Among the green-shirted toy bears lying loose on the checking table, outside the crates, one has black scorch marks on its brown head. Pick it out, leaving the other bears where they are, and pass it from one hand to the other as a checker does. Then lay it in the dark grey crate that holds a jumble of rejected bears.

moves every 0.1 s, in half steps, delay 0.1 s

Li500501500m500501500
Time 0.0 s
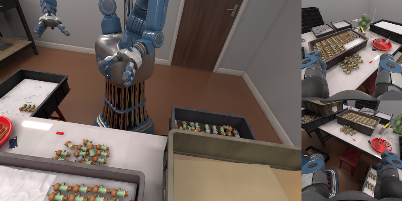C541 R374594476533546418408495460115t500428616i515570617m485570617e382507558 L475584380438535429424498565115t500572616i515430617m485430617e510496453

Lt500501499i500503501m500503501
Lt500500499i500517505m500517505
Lt500499500i500517505m500517505
Lt500495501i500507503m500507503
Lt500493502i500507503m500507503
Lt500493502i500508503m500508503
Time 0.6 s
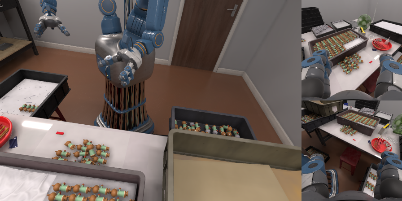C541 R374594476533546418408495460115t500428616i515570617m485570617e382507558 L475584380438535429424498565103t500568616i515442622m485442622e510496453

Lt500492501i500508502
Lt500492500i500508502m500511502
Lt500492500i500509502m500513502
Lt500492499i500509501m500514501
Lt500491499i500511501m500514500
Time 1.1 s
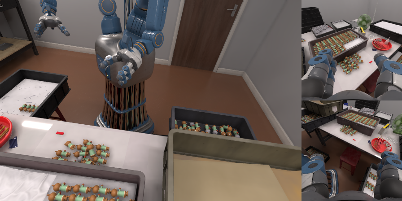C541 R374594476533546418408495460115t500428616i515570617m485570617e382507558 L475584380438535429424498565079t500557617i515453625m485456625e510496453

Li500512501m500516500
Lt500495499i500511500m500513499
R500504500 L500504500i500511500m500512499
R500514500e500514500 L500514500i500512499m500514497e500514500
R500528500e502530502 L500528500i500512499m500514497e500530504
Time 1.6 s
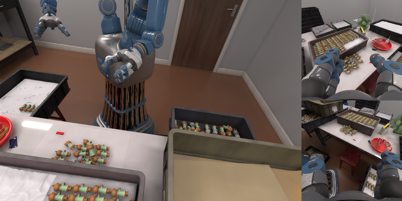C541 R374596476533546418408495460115t500428616i515570617m485570617e382508558 L475586380438535429424498565056t500550616i515468626m485475625e510498453

R500540500e500540500 L500540500i500513498m500514496e500542502
R500548500e496546498 L500548500i500513497m500512496e499546492
R500552500e492548499 L500552500i500514496m500513495e497546488
R500546500e496544498 L500546500i500514496m500512495e499544494
R502540502e502540500 L500538502i500511496m500511494e500540500
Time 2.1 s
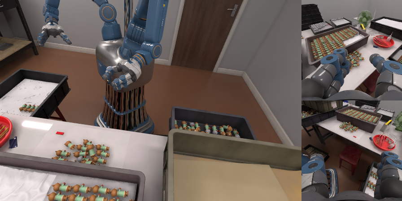C541 R374609476533546418408495460115t500428616i515570617m485570617e381521558 L474599380438535429424498565038t500549616i515486622m485492619e510510451

R502536502e502538500 L504538502i500511496m500509495e500538502
R500538500e502538500 L500538500i500509496e500540500
R500540500e500540500 L500540500i500506497e500540500
R500540500e500540500 L500540500e500540500
R500538500e500540500 L500538500e500540500
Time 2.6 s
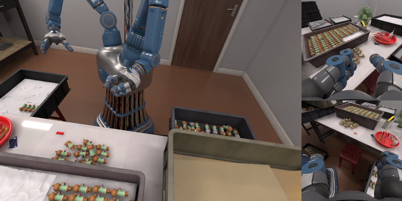C541 R374620476533546418408495460115t500428616i515570617m485570617e381531558 L475610380438535429424498565027t500549616i515498617m485501614e510521451

R500536500e502540502 L502536500e500538502
R500532500e504536502 L502532500e503536508
R500522500e510528503 L500522500e503530516
hold
hold
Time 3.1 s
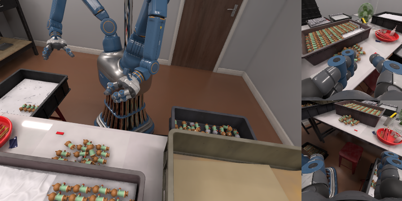C541 R374627476533546418408496460115t500428616i515570617m485570617e382540558 L475617380438535429424498565026t500549616i515500616m485501614e510529454

hold
hold
L500502502
L498502500502498502500
L493504491514490505500
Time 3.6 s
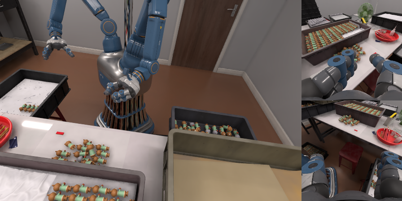C541 R374627476533546418408495460115t500428616i515570617m485570617e382539558 L475617380439535429424497565026t500549616i515500616m485501614e510529453

L488506481529482505500
L485508471539474509500
R500500502 L481512466547468512500
L479514464549464514500
L479512464547460512500
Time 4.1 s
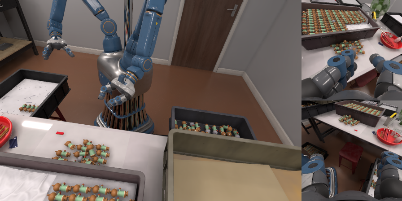C541 R374627476533546418408495460115t500428616i515570617m485570617e382539558 L470620372452556432412470537026t500549616i515499616m485501614e509528454

L481512466543460510500
L481512470539460509500
L486508473531466507500
L490506479522472504500
L492506483518476504500e500510480
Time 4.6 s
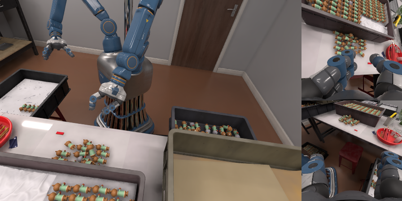C541 R374627476533546418408495460115t500428616i515570617m485570617e382539558 L465623363469574440410457494026t500549616i515499616m485501614e505530448

L493504485516480505500
L496504482516478503500
L484506479522470504500
R500500500 L481510472526458504500
L483512469526456502500
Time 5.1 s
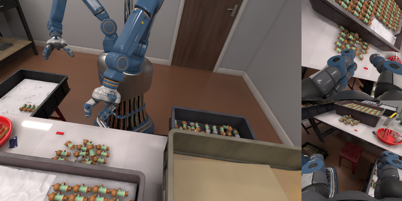C541 R374627476533546418408495460115t500428616i515570617m485570617e382539558 L462625358481584449418458461026t500549616i515499616m485501614e502534440

L486510473522462500500
L484506479516466501500
L488510479514466499500
L487524467518458498500
L484544455522450498500e378552459
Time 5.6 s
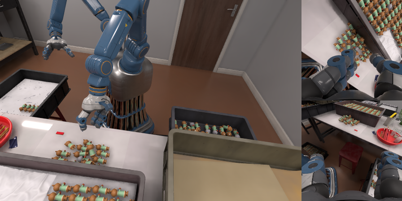C541 R374627476533546418408495460115t500428616i515570617m485570617e382539558 L459629350498593462440469427026t500549616i515499616m485501614e482539433

L486568455516462497500e385568454
L495584462506480497500e420572457
L507584469502492500500e450566462
L508572475e465554469
L505556484e474542478
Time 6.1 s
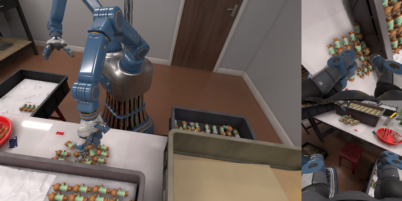C541 R374627476533546418408495460115t500428616i515570617m485570617e382539558 L457649340506595471455476414026t500549616i515499616m485501614e461556422

L503540490e483532485
L505522493e491518493
hold
hold
hold
hold
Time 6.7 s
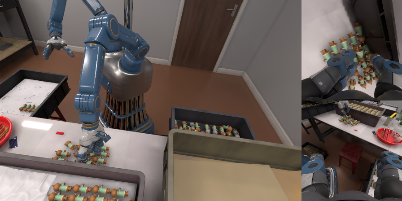C541 R374627476533546418408495460115t500428616i515570617m485570617e382539558 L458655338506595470455476414026t500549616i515499616m485501614e459561420

L503518494500502500500i500497501
L505536488500506500500
L507542487
L505534490
L501526492
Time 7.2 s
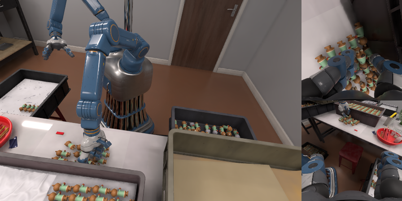C541 R374627476533546418408495460115t500428616i515570617m485570617e382539558 L459663336505595470452476415026t500549616i515499616m485501614e460567416

L499518494
L502510496
hold
hold
hold
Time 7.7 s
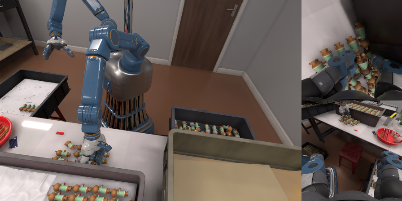C541 R374627476533546418408495460115t500428616i515570617m485570617e382539558 L459665335505595470452476416026t500549616i515499616m485502614e460569414

Li500497502
hold
hold
Lt500496500i500499500m500503497
Lt500493500i500505497m500505496
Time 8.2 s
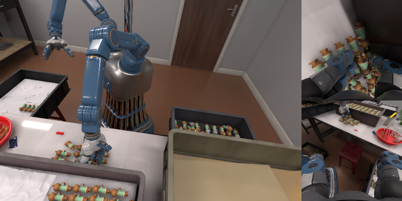C541 R374627476533546418408495460115t500428616i515570617m485570617e382539558 L459665335505595470452476416026t500549616i515497617m485502614e460569414

Lm500505496
Lt500494500i500505496m500505496
Lt500494500i500505497m500505496
Lt500494500i500504497
Li500505496
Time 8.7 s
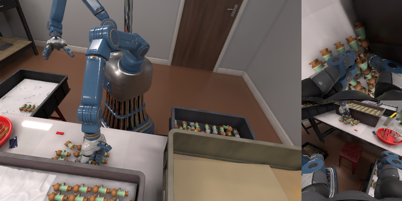C541 R374627476533546418408495460115t500428616i515570617m485570617e382539558 L459665335505595470452476416016t500543616i515503613m484505611e460569414

hold
Li500505496m502504496
Li499504496
hold
hold
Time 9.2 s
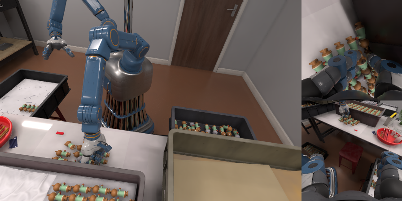C541 R374627476533546418408495460115t500428616i515570617m485570617e382539558 L459665335505595470452476416013t500543616i516509609m483505611e460569414

hold
hold
R511502487504504502500t500504500i500495500m500495500 L500480504
R520504472508508503500t500510500i500489500m500489500 L499460508
R529506461512512503500t500511500i500489500m500489500 L497442514
R534508453514514505500t500511499i500490499m500490499 L492436525500500502500
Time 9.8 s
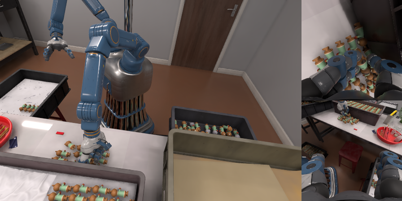C541 R377628472529550419407496464106t500434617i515563618m485563618e383538556 L459660336505595470452476416013t500543616i516509608m483505611e460563418

R539508444517516507500t500510499i500490499m500490499 L475452552499502506500
R543508440519518506500t500502500i500499500m500499500 L455478578499504510500
R543510440521520506500t500510501i500492501m500492501 L446496591499504512500
R545512440521520506500t500503500i500497500m500497500e530484433 L444504593501504512500e484458550
R545512442519518506500t500508500i500493500m500493500e551476415 L444506591501504512500e482464548
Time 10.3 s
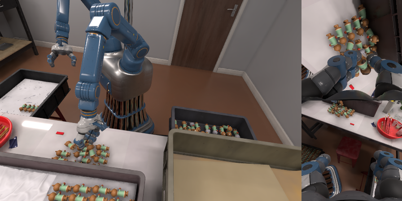C541 R388631456513565425402496479085t500446617i515553618m485553618e387536543 L448652354496595469452471417013t500543616i516509608m483505611e458548431

R541508442519516506500t500499499i500500499m500500499e568476410 L446506589499504512500
R539508444519518506500t500499500 L447510585499504512500
R539508444517518507500i500501500m500501500 L449518581501504510500
R533506447515516507500t500499500 L461534558501502508500
R528506453514514505500 L472554529
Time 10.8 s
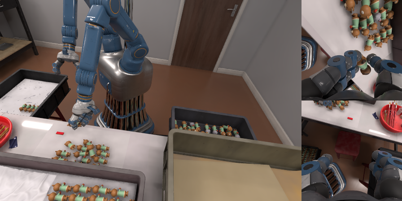C541 R400634440499577436400493493082t500447616i515551617m485551617e408531521 L433655377485594468453465419013t500543616i516509608m483505611e457543437

R526504459512512505500 L484560505500500502500
R525504464510510505500 L492554497
R522504472508508503500 L497540494
R516504478506508503500 L498528496
R509502485504506502500 L498516498
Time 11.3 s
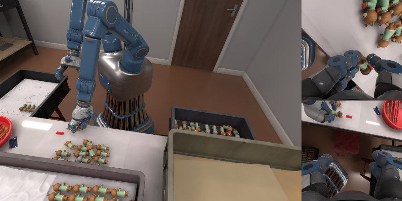C541 R406635430490583445401490503082t500447616i515551618m485551618e422532510 L430669378484593468453464419013t500543616i516509608m483505611e456551429

hold
hold
hold
hold
Lt500508500i500496503m500495503
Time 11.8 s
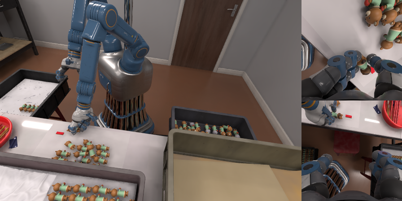C541 R407636429489584447401489504082t500447616i515551618m485551618e423533509 L430671378484593468453464419013t500543616i516509608m483505611e456552428

Li500495504m500495504
Lt500508500m500495504
Lt500507499i500496503m500497502
Lt500503500m501499501
Lt500501500
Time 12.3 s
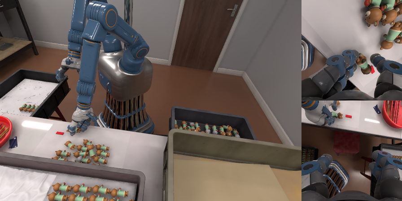C541 R407636429489584447401489504082t500447616i515551618m485551618e423533509 L430671378484593468453464419028t500552616i516503612m484500615e456552428

Lt500499500m501501500
Lm501500500
Lm501499501
hold
Lm500499501
Lm500498501
L502496502m500497502
L505480506
L507460511500502500500m500498501
L514438519500508500500
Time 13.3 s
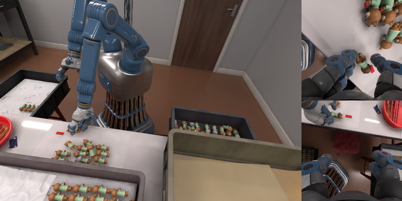C541 R407636429489584447401489504082t500447616i515551618m485551618e423533509 L431668379484593468453464419029t500551616i516503613m485496618e457548431

R502498500 L518422518500516502500
R509502487 L523428506498534502500
R516504472 L527440492498550502500
R522508458 L529446483496554504500
R526508452e507520467 L527446484494556505500m500501500
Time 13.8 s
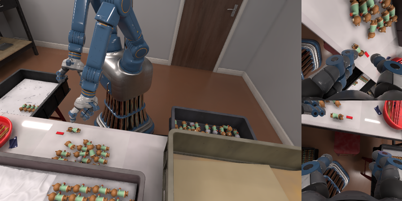C541 R409636425489584447401489504082t500447616i515551618m485551618e425535505 L437650380473593473432462437029t500551616i516503613m485496618e477537435

R531508445e505526463 L527444486493556507500
R532510437e504530459 L527446484493556507500
R534512435e502534458 L527446484491556509500m499500500
R534512435 L525446486489554511500m500499500
R534512435 L527446486485554511500
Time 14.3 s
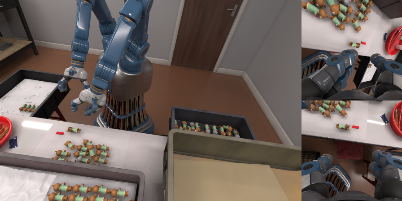C541 R418639408489584447401489504082t500447616i515551618m485551618e426544494 L444635376456588485413454483029t500551616i516503613m485497617e496535436

R534512435e500544460 L527446484483554512500
R529516439 L527446484483552514500m500501500
R521520446 L525448486483550516500m500502499
R512528457 L525450486481548516500
R505534465 L523452488479546516500m500500501
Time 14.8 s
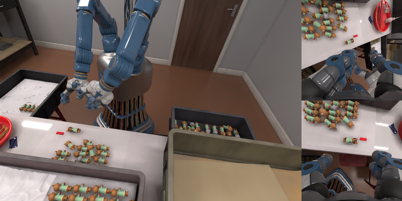C541 R426644392489584447401489504082t500447616i515551618m485551618e426556484 L451620372441580497423445533029t500551616i516503613m485497617e502536437

R500532474 L521458488481540514500m500499500
R496530480 L517466490485532513500
R497526484 L513474493489524511500
R497520488 L510480495493518507500m500497502
R497510494 L504490498496510502500m500497502
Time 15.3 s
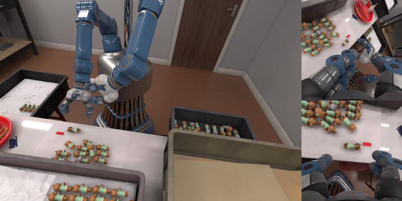C541 R425653385489584447401489504082t500447616i515551618m485551618e426565478 L456610369432573505445444563028t500551616i516503613m485499616e504538435

Lm500497502
hold
L502498500
R500502498502498502500t500502500i500498500m500498500
R497518484510496499500t500501500i500499500m500499500
R491536471518496494500t500504500i500497500m500497500
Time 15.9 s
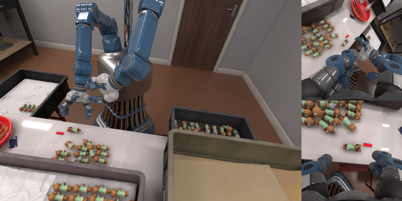C541 R425654384489585448401489503080t500448616i515551618m485551618e424568477 L456609369432573507447445565029t500551616i516503613m485497617e504538435

R489548467520496494500t500499500i500501500m500501500
R491548471518496494500t500502500i500498500m500498500
R496542478510498497500
R496536482t500502500
R497528486t500505500i500496500m500496500
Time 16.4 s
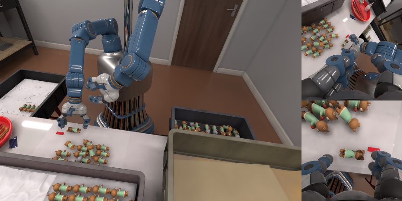C541 R423666377494592461400493499077t500450616i515549618m485549618e421591470 L456609369432573507447445564029t500551616i516503613m485497617e504538435

R497522490500500500500t500501500i500499500m500499500
hold
R500504500
Rt500498500
hold
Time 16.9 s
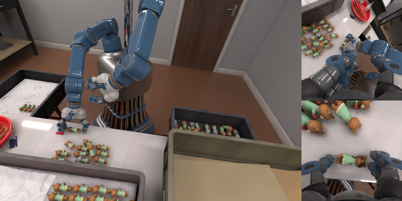C541 R422670375494592461400493499073t500451616i515547618m485547618e421595470 L456609369432573507447445564029t500551616i516503613m485497617e504538435

R502502500498500502500
R502498498488500505500
R500492498480500506500
R500492500484500503500
R500496500
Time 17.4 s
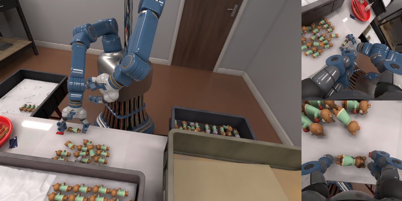C541 R422669375492587452400491500075t500450616i515547618m485547618e420588471 L456609369432573507447445564029t500551616i516503613m485497617e504538435

hold
Rt500501500
hold
Rt500502500i500498500m500498500
Rt500507500i500492500m500492500
Rt500512500i500488500m500488500
Rt500512500i500488500m500488500
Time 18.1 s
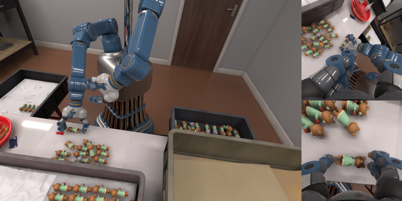C541 R422669375492587451400491500068t500454616i515544618m485544618e420588471 L456609369432573507447445564029t500551616i516503613m485497617e504538435

Rt500512500i500488500m500488500
Rt500499500i500488500m500501500
Rt500502499i500500499m501497499
Rt500504498i500501499m501494498
Rt500507498i500502499m501492498
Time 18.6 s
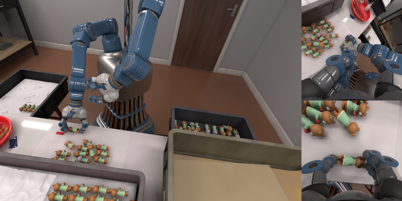C541 R422669375492587451400491500055t500459616i515532617m484541618e420588471 L456609369432573507447445564029t500551616i516503613m485497617e504538435

hold
Rt500507499i500498500m501491499
hold
hold
R501478508 L494506501502502500500t500480500i499484505m500487503
R503452516500498500500 L488512499504504500500i499470505m500475501
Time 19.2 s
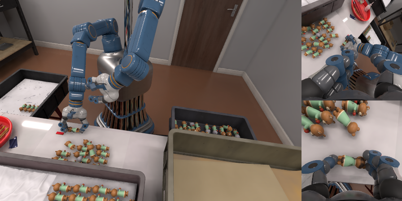C541 R422667375492587451400491500053t500461616i515531617m484541618e420586471 L456610369432573508448444564027t500548616i516501613m485496618e504538434

R506426520496494498500 L482516500506504499500
R506414522492486497500 L480518498506504499500
R505428514484468495500 L478518498506504499500i500486500m500487499
R508452501473452492500 L478522498508504497500i500491500
R507468493465446493500 L478522496508506497500
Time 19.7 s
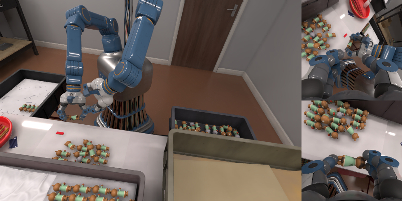C541 R424649379508580440403493478053t500461616i515531617m484541618e408571480 L450615368433573515450441563036t500532616i515473617m485472618e501543428

R507472489461444493500 L478522496508506497500
R509472489457446496500 L480520498508504499500
R507472489453450496500 L480518498506504499500
R507472489453456496500 L482516498506504499500
R501472490453462496500 L484514497506504499500
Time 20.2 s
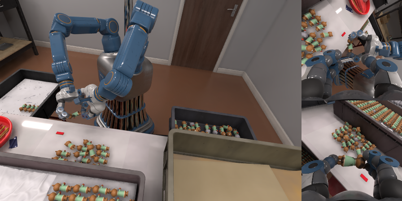C541 R427641376543552426423479440053t500461616i515531617m484541618e381594488 L445621367435573523452437561039t500532616i515470617m485470618e497548422

R501476492456468498500m503490498 L488512499
R499482492462474497500 L490510499504502498500
R501486494470480499500 L490510499504502498500
R500492496478486498500 L492508499502502500500
R502496498488492499500 L496504500
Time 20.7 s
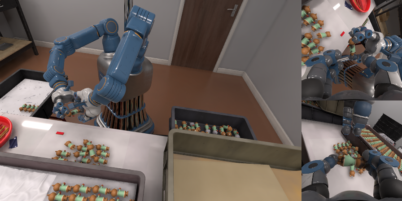C541 R427636374561527425437459434053t500461616i515531617m485541618e380622491 L441624366437572527452436560039t500532616i515470617m485470618e495551419

hold
hold
hold
L484514505502502498500t500499500i500501500m500501500
L469528511504504498500
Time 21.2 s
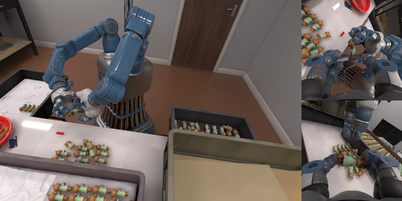C541 R427636374561526425438458434053t500461616i515531617m485541618e380624491 L440625367437572528453436560039t500531616i515470617m485470618e494552419

L463534513504504498500
L465534515
R500498502 L473530514
L477524512
L483518510
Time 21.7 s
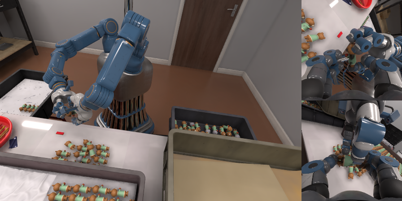C541 R427636374561526425438458434053t500461616i515531617m485541618e380624491 L431634370438573531453435560037t500531616i515471617m485471618e490556416

L489514507
L494506505
hold
hold
L502500500
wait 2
Lt500494500i500505500m500506500
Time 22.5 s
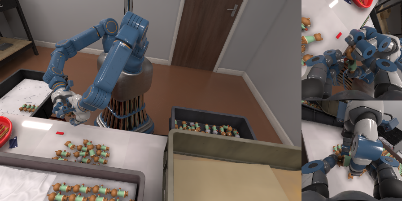C541 R427636374561526425438458434053t500461616i515531617m485541618e380624491 L430636371438573530453435560037t500531616i515471617m485471618e489556416

Lt500488500i500511500m500512500
Lt500487500i500512500m500513500
Lt500488500i500512500m500512500
Lt500497499i500502499m500503499
Lt500497497i500503497m500502497
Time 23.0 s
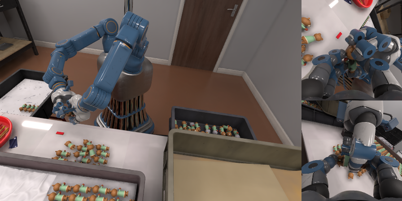C541 R427636374561526425438458434053t500461616i515531617m485541618e380624491 L430636371438573530453435560017t500520617i515479619m485482619e489556416

Lt500495495i500505496m500503496
hold
Lt500494497i500506498m500504498
Lm500504499
hold
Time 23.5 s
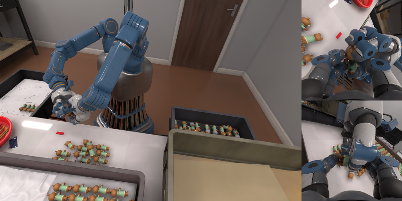C541 R427636374561526425437458434053t500461616i515531617m485541618e380624491 L430636371438573530453435560017t500520615i515479617m485482617e489556416

hold
hold
hold
Rm500490498
L502496500
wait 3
Rt500503500m500495500
Rt500499500m500499500
Ri500501500m500501500
Rt500498500i500502500m500501500
Rt500498500i500503500m500502500
Rt500497500i500504500m500503500
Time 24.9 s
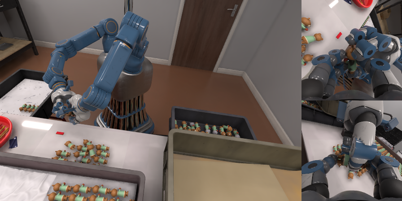C541 R427636374561526425438458434056t500459616i516532617m485543618e380624491 L430636371438573530453435560016t500520616i515479618m485482617e489556416

Rt500492500i499515500m500509500
Rt500494500i499518500m500507500
Ri499512500m500503500
Ri500505500m500499500
Rm500497500
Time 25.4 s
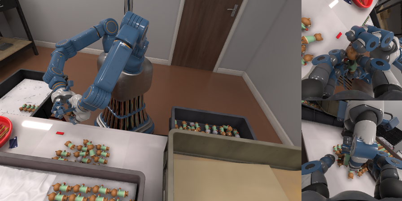C541 R427636374561526425438458434073t500452616i515547617m485548618e380624491 L430636371438573530453435560016t500520616i515480617m485482617e489556416

hold
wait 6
R495496509e491494507
R482492524e474490522 Li500507497
R466484545e456488542 L506490499
R456476564e443490561 L514474495
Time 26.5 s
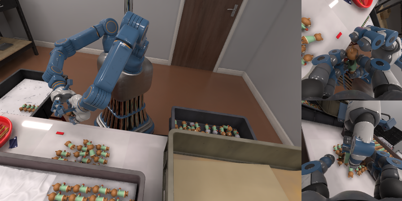C541 R424635378561526425437458434072t500452616i515547617m485547618e375622496 L430636371438573531453435560016t500520616i515480617m485482617e489556416

R451470581e440496574 L534458493502496498500
R454464592e441498586 L556450497503488494500
R460462590e448490587 L579456509507474487500
R469468581e458484574 L600474521512460481500
R476474564e471490559 L613488530514452479500
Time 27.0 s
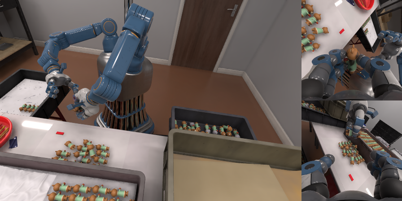C541 R412627400561526425437458435072t500452616i515547617m485547618e360619518 L445625372440576524440437549016t500520616i515480617m485482617e497545425

R480480548e480492546 L615492532514450477500
R487486531 L613492534514452475500
R495494514 L613492534514452475500
L615494532514450475500
L617494530514450477500
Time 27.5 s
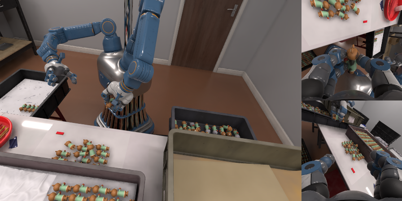C541 R408623409561526425438458434072t500452616i515547617m485547618e357618525 L476623381450586508414450506016t500520616i515480617m485482617e506533443

L617492530512452477500
L619494527512452477500
L621496523510452481500
L620496519509454483500
L622496517507456483500
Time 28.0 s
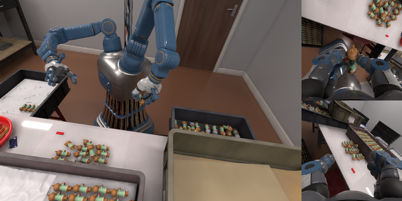C541 R408623409561526425438458434072t500452616i515547617m485547618e357618525 L509622388466594498414468459016t500520616i515480617m485482617e511529453

L622498515507458483500
L622498513505458486500
L621500511503460488500
L621500509501462488500
L621502505499464490500
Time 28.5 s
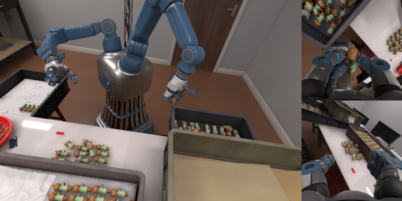C541 R408623409561526425438458434072t500452616i515547617m485547618e357618525 L542621392481598492434481427016t500520616i515480617m485482617e514531451

L621502503497464492500
L623502501495464492500
R500498500 L623502501495466490500
L623504501495466490500e539542460
L622504499495466492500e547550464
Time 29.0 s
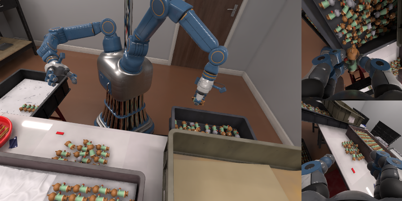C541 R408623409561526425438458434072t500452616i515547617m485547618e357618525 L576622393492599485461483410016t500520616i515480617m485482617e521541439

L622502499495466492500
L618504499495466492500
L612510500495468492500
L590526496495474494500
L555550491498484496500
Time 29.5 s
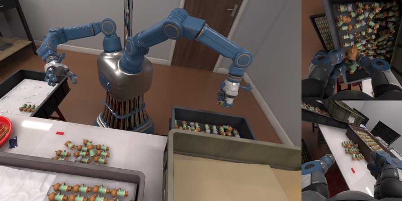C541 R408623409561526425438458434072t500452616i515547617m485547618e357618524 L608624394504598481490481402016t500520616i515480617m485482617e537558432

L525560490i499507497m499503499
L507552489498498498500
L501534494
L500514496
hold
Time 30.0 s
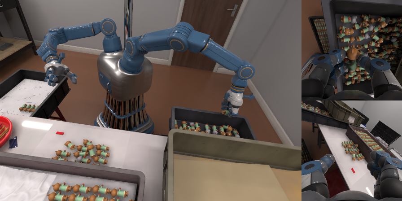C541 R408623409561526425438458434072t500452616i515547617m485547618e357618524 L614636392506598480494480402016t500520616i515480617m485481618e540565429

hold
hold
hold
L501516486502502496500
L503534470503506494500
L504546455503508492500
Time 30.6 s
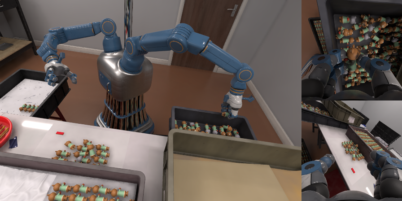C541 R408623409561526425438458434072t500452616i515547617m485547618e357618525 L614640388508598481492482402016t500520616i515480617m485481618e540568427

L503552449503510490500
L503552447503510488500
L504550451503510488500
L504548459501508490500
L503546470499506494500
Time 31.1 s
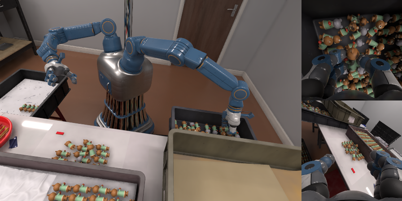C541 R408623409561526425438458434072t500452616i515547617m485547618e357618524 L615654375516597483482486403016t500520616i515480617m485481618e541582422

L501540484500502496500
L501534494
L500528498
L502520500
L500510502
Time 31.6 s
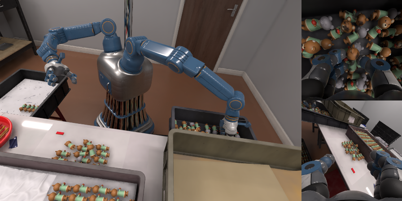C541 R408623409561526425438458434072t500452616i515547617m485547618e357618524 L615663373518597483480486403016t500520616i515480617m485481618e542588420

hold
L500500500500502500500
Li498507496m498504498
hold
hold
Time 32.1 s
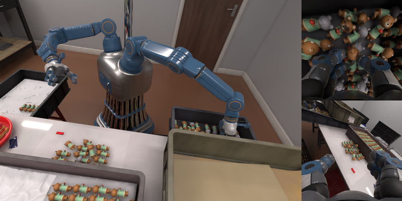C541 R408623409561526425438458434072t500452616i515547617m485547618e357618524 L615664373518597482480486403016t500520616i515481617m485482617e542588420

Lt500497499i499504498m499502499
Lt500499500i500501500m500501500
Lt500501500i500499500m500499500
Lt500501499i500498500m500498500
Lt500502499i500498500m500497500
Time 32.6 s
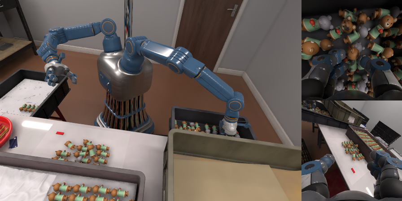C541 R408623409561526425438458434072t500452616i515547617m485547618e357618524 L615663373518597482480486403019t500521616i515479617m485481618e542588420

Lt500503500i500497500m500497500
Lt500505500i500495500m500494500
Li500497500m500495500
hold
hold
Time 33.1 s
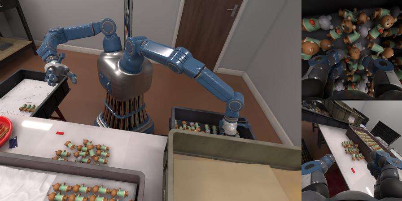C541 R408623409561526425438458434072t500452616i515547617m485547618e357618524 L615664373518597482480486403028t500526616i515475617m485475617e542588420

hold
hold
L498494500
L498478502
L496460504
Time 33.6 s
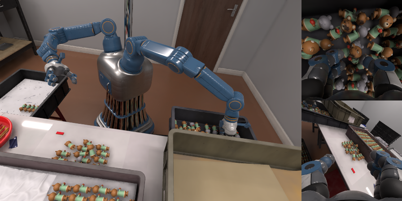C541 R408623409561526425438458434072t500452616i515547617m485547618e357618524 L615661373518597482480486403029t500527616i515475617m485474618e542586420

L495442507
L491430509500498500500
L485424513
L479426516
L482436518
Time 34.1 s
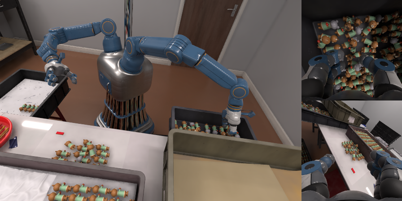C541 R408623409561526425438458434072t500452616i515547617m485547618e357618524 L612643376518597482480486403029t500527616i515475617m485474618e536572422

L483448516
L485460513
L489472511
L497486506
hold
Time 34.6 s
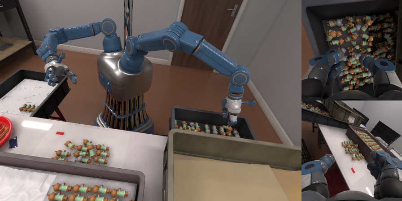C541 R408623409561526425438458434072t500452616i515547617m485547618e357618524 L608633379518597482481486403029t500527616i515475617m485474618e532563424

hold
hold
hold
hold
hold
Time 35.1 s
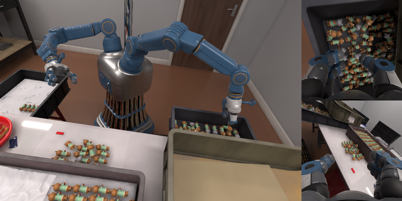C541 R408623409561526425438458434072t500452616i515547617m485547618e357618524 L608634379518597483481486403029t500527616i515475617m485474618e532563424

hold
hold
hold
hold
hold
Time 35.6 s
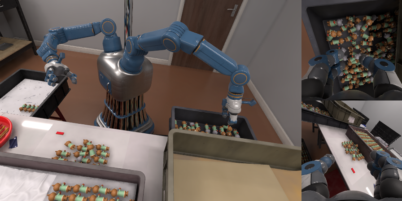C541 R408623409561526425438458434072t500452616i515547617m485547618e357618524 L608634379518597483481486403029t500527616i515475617m485474618e532563424

done
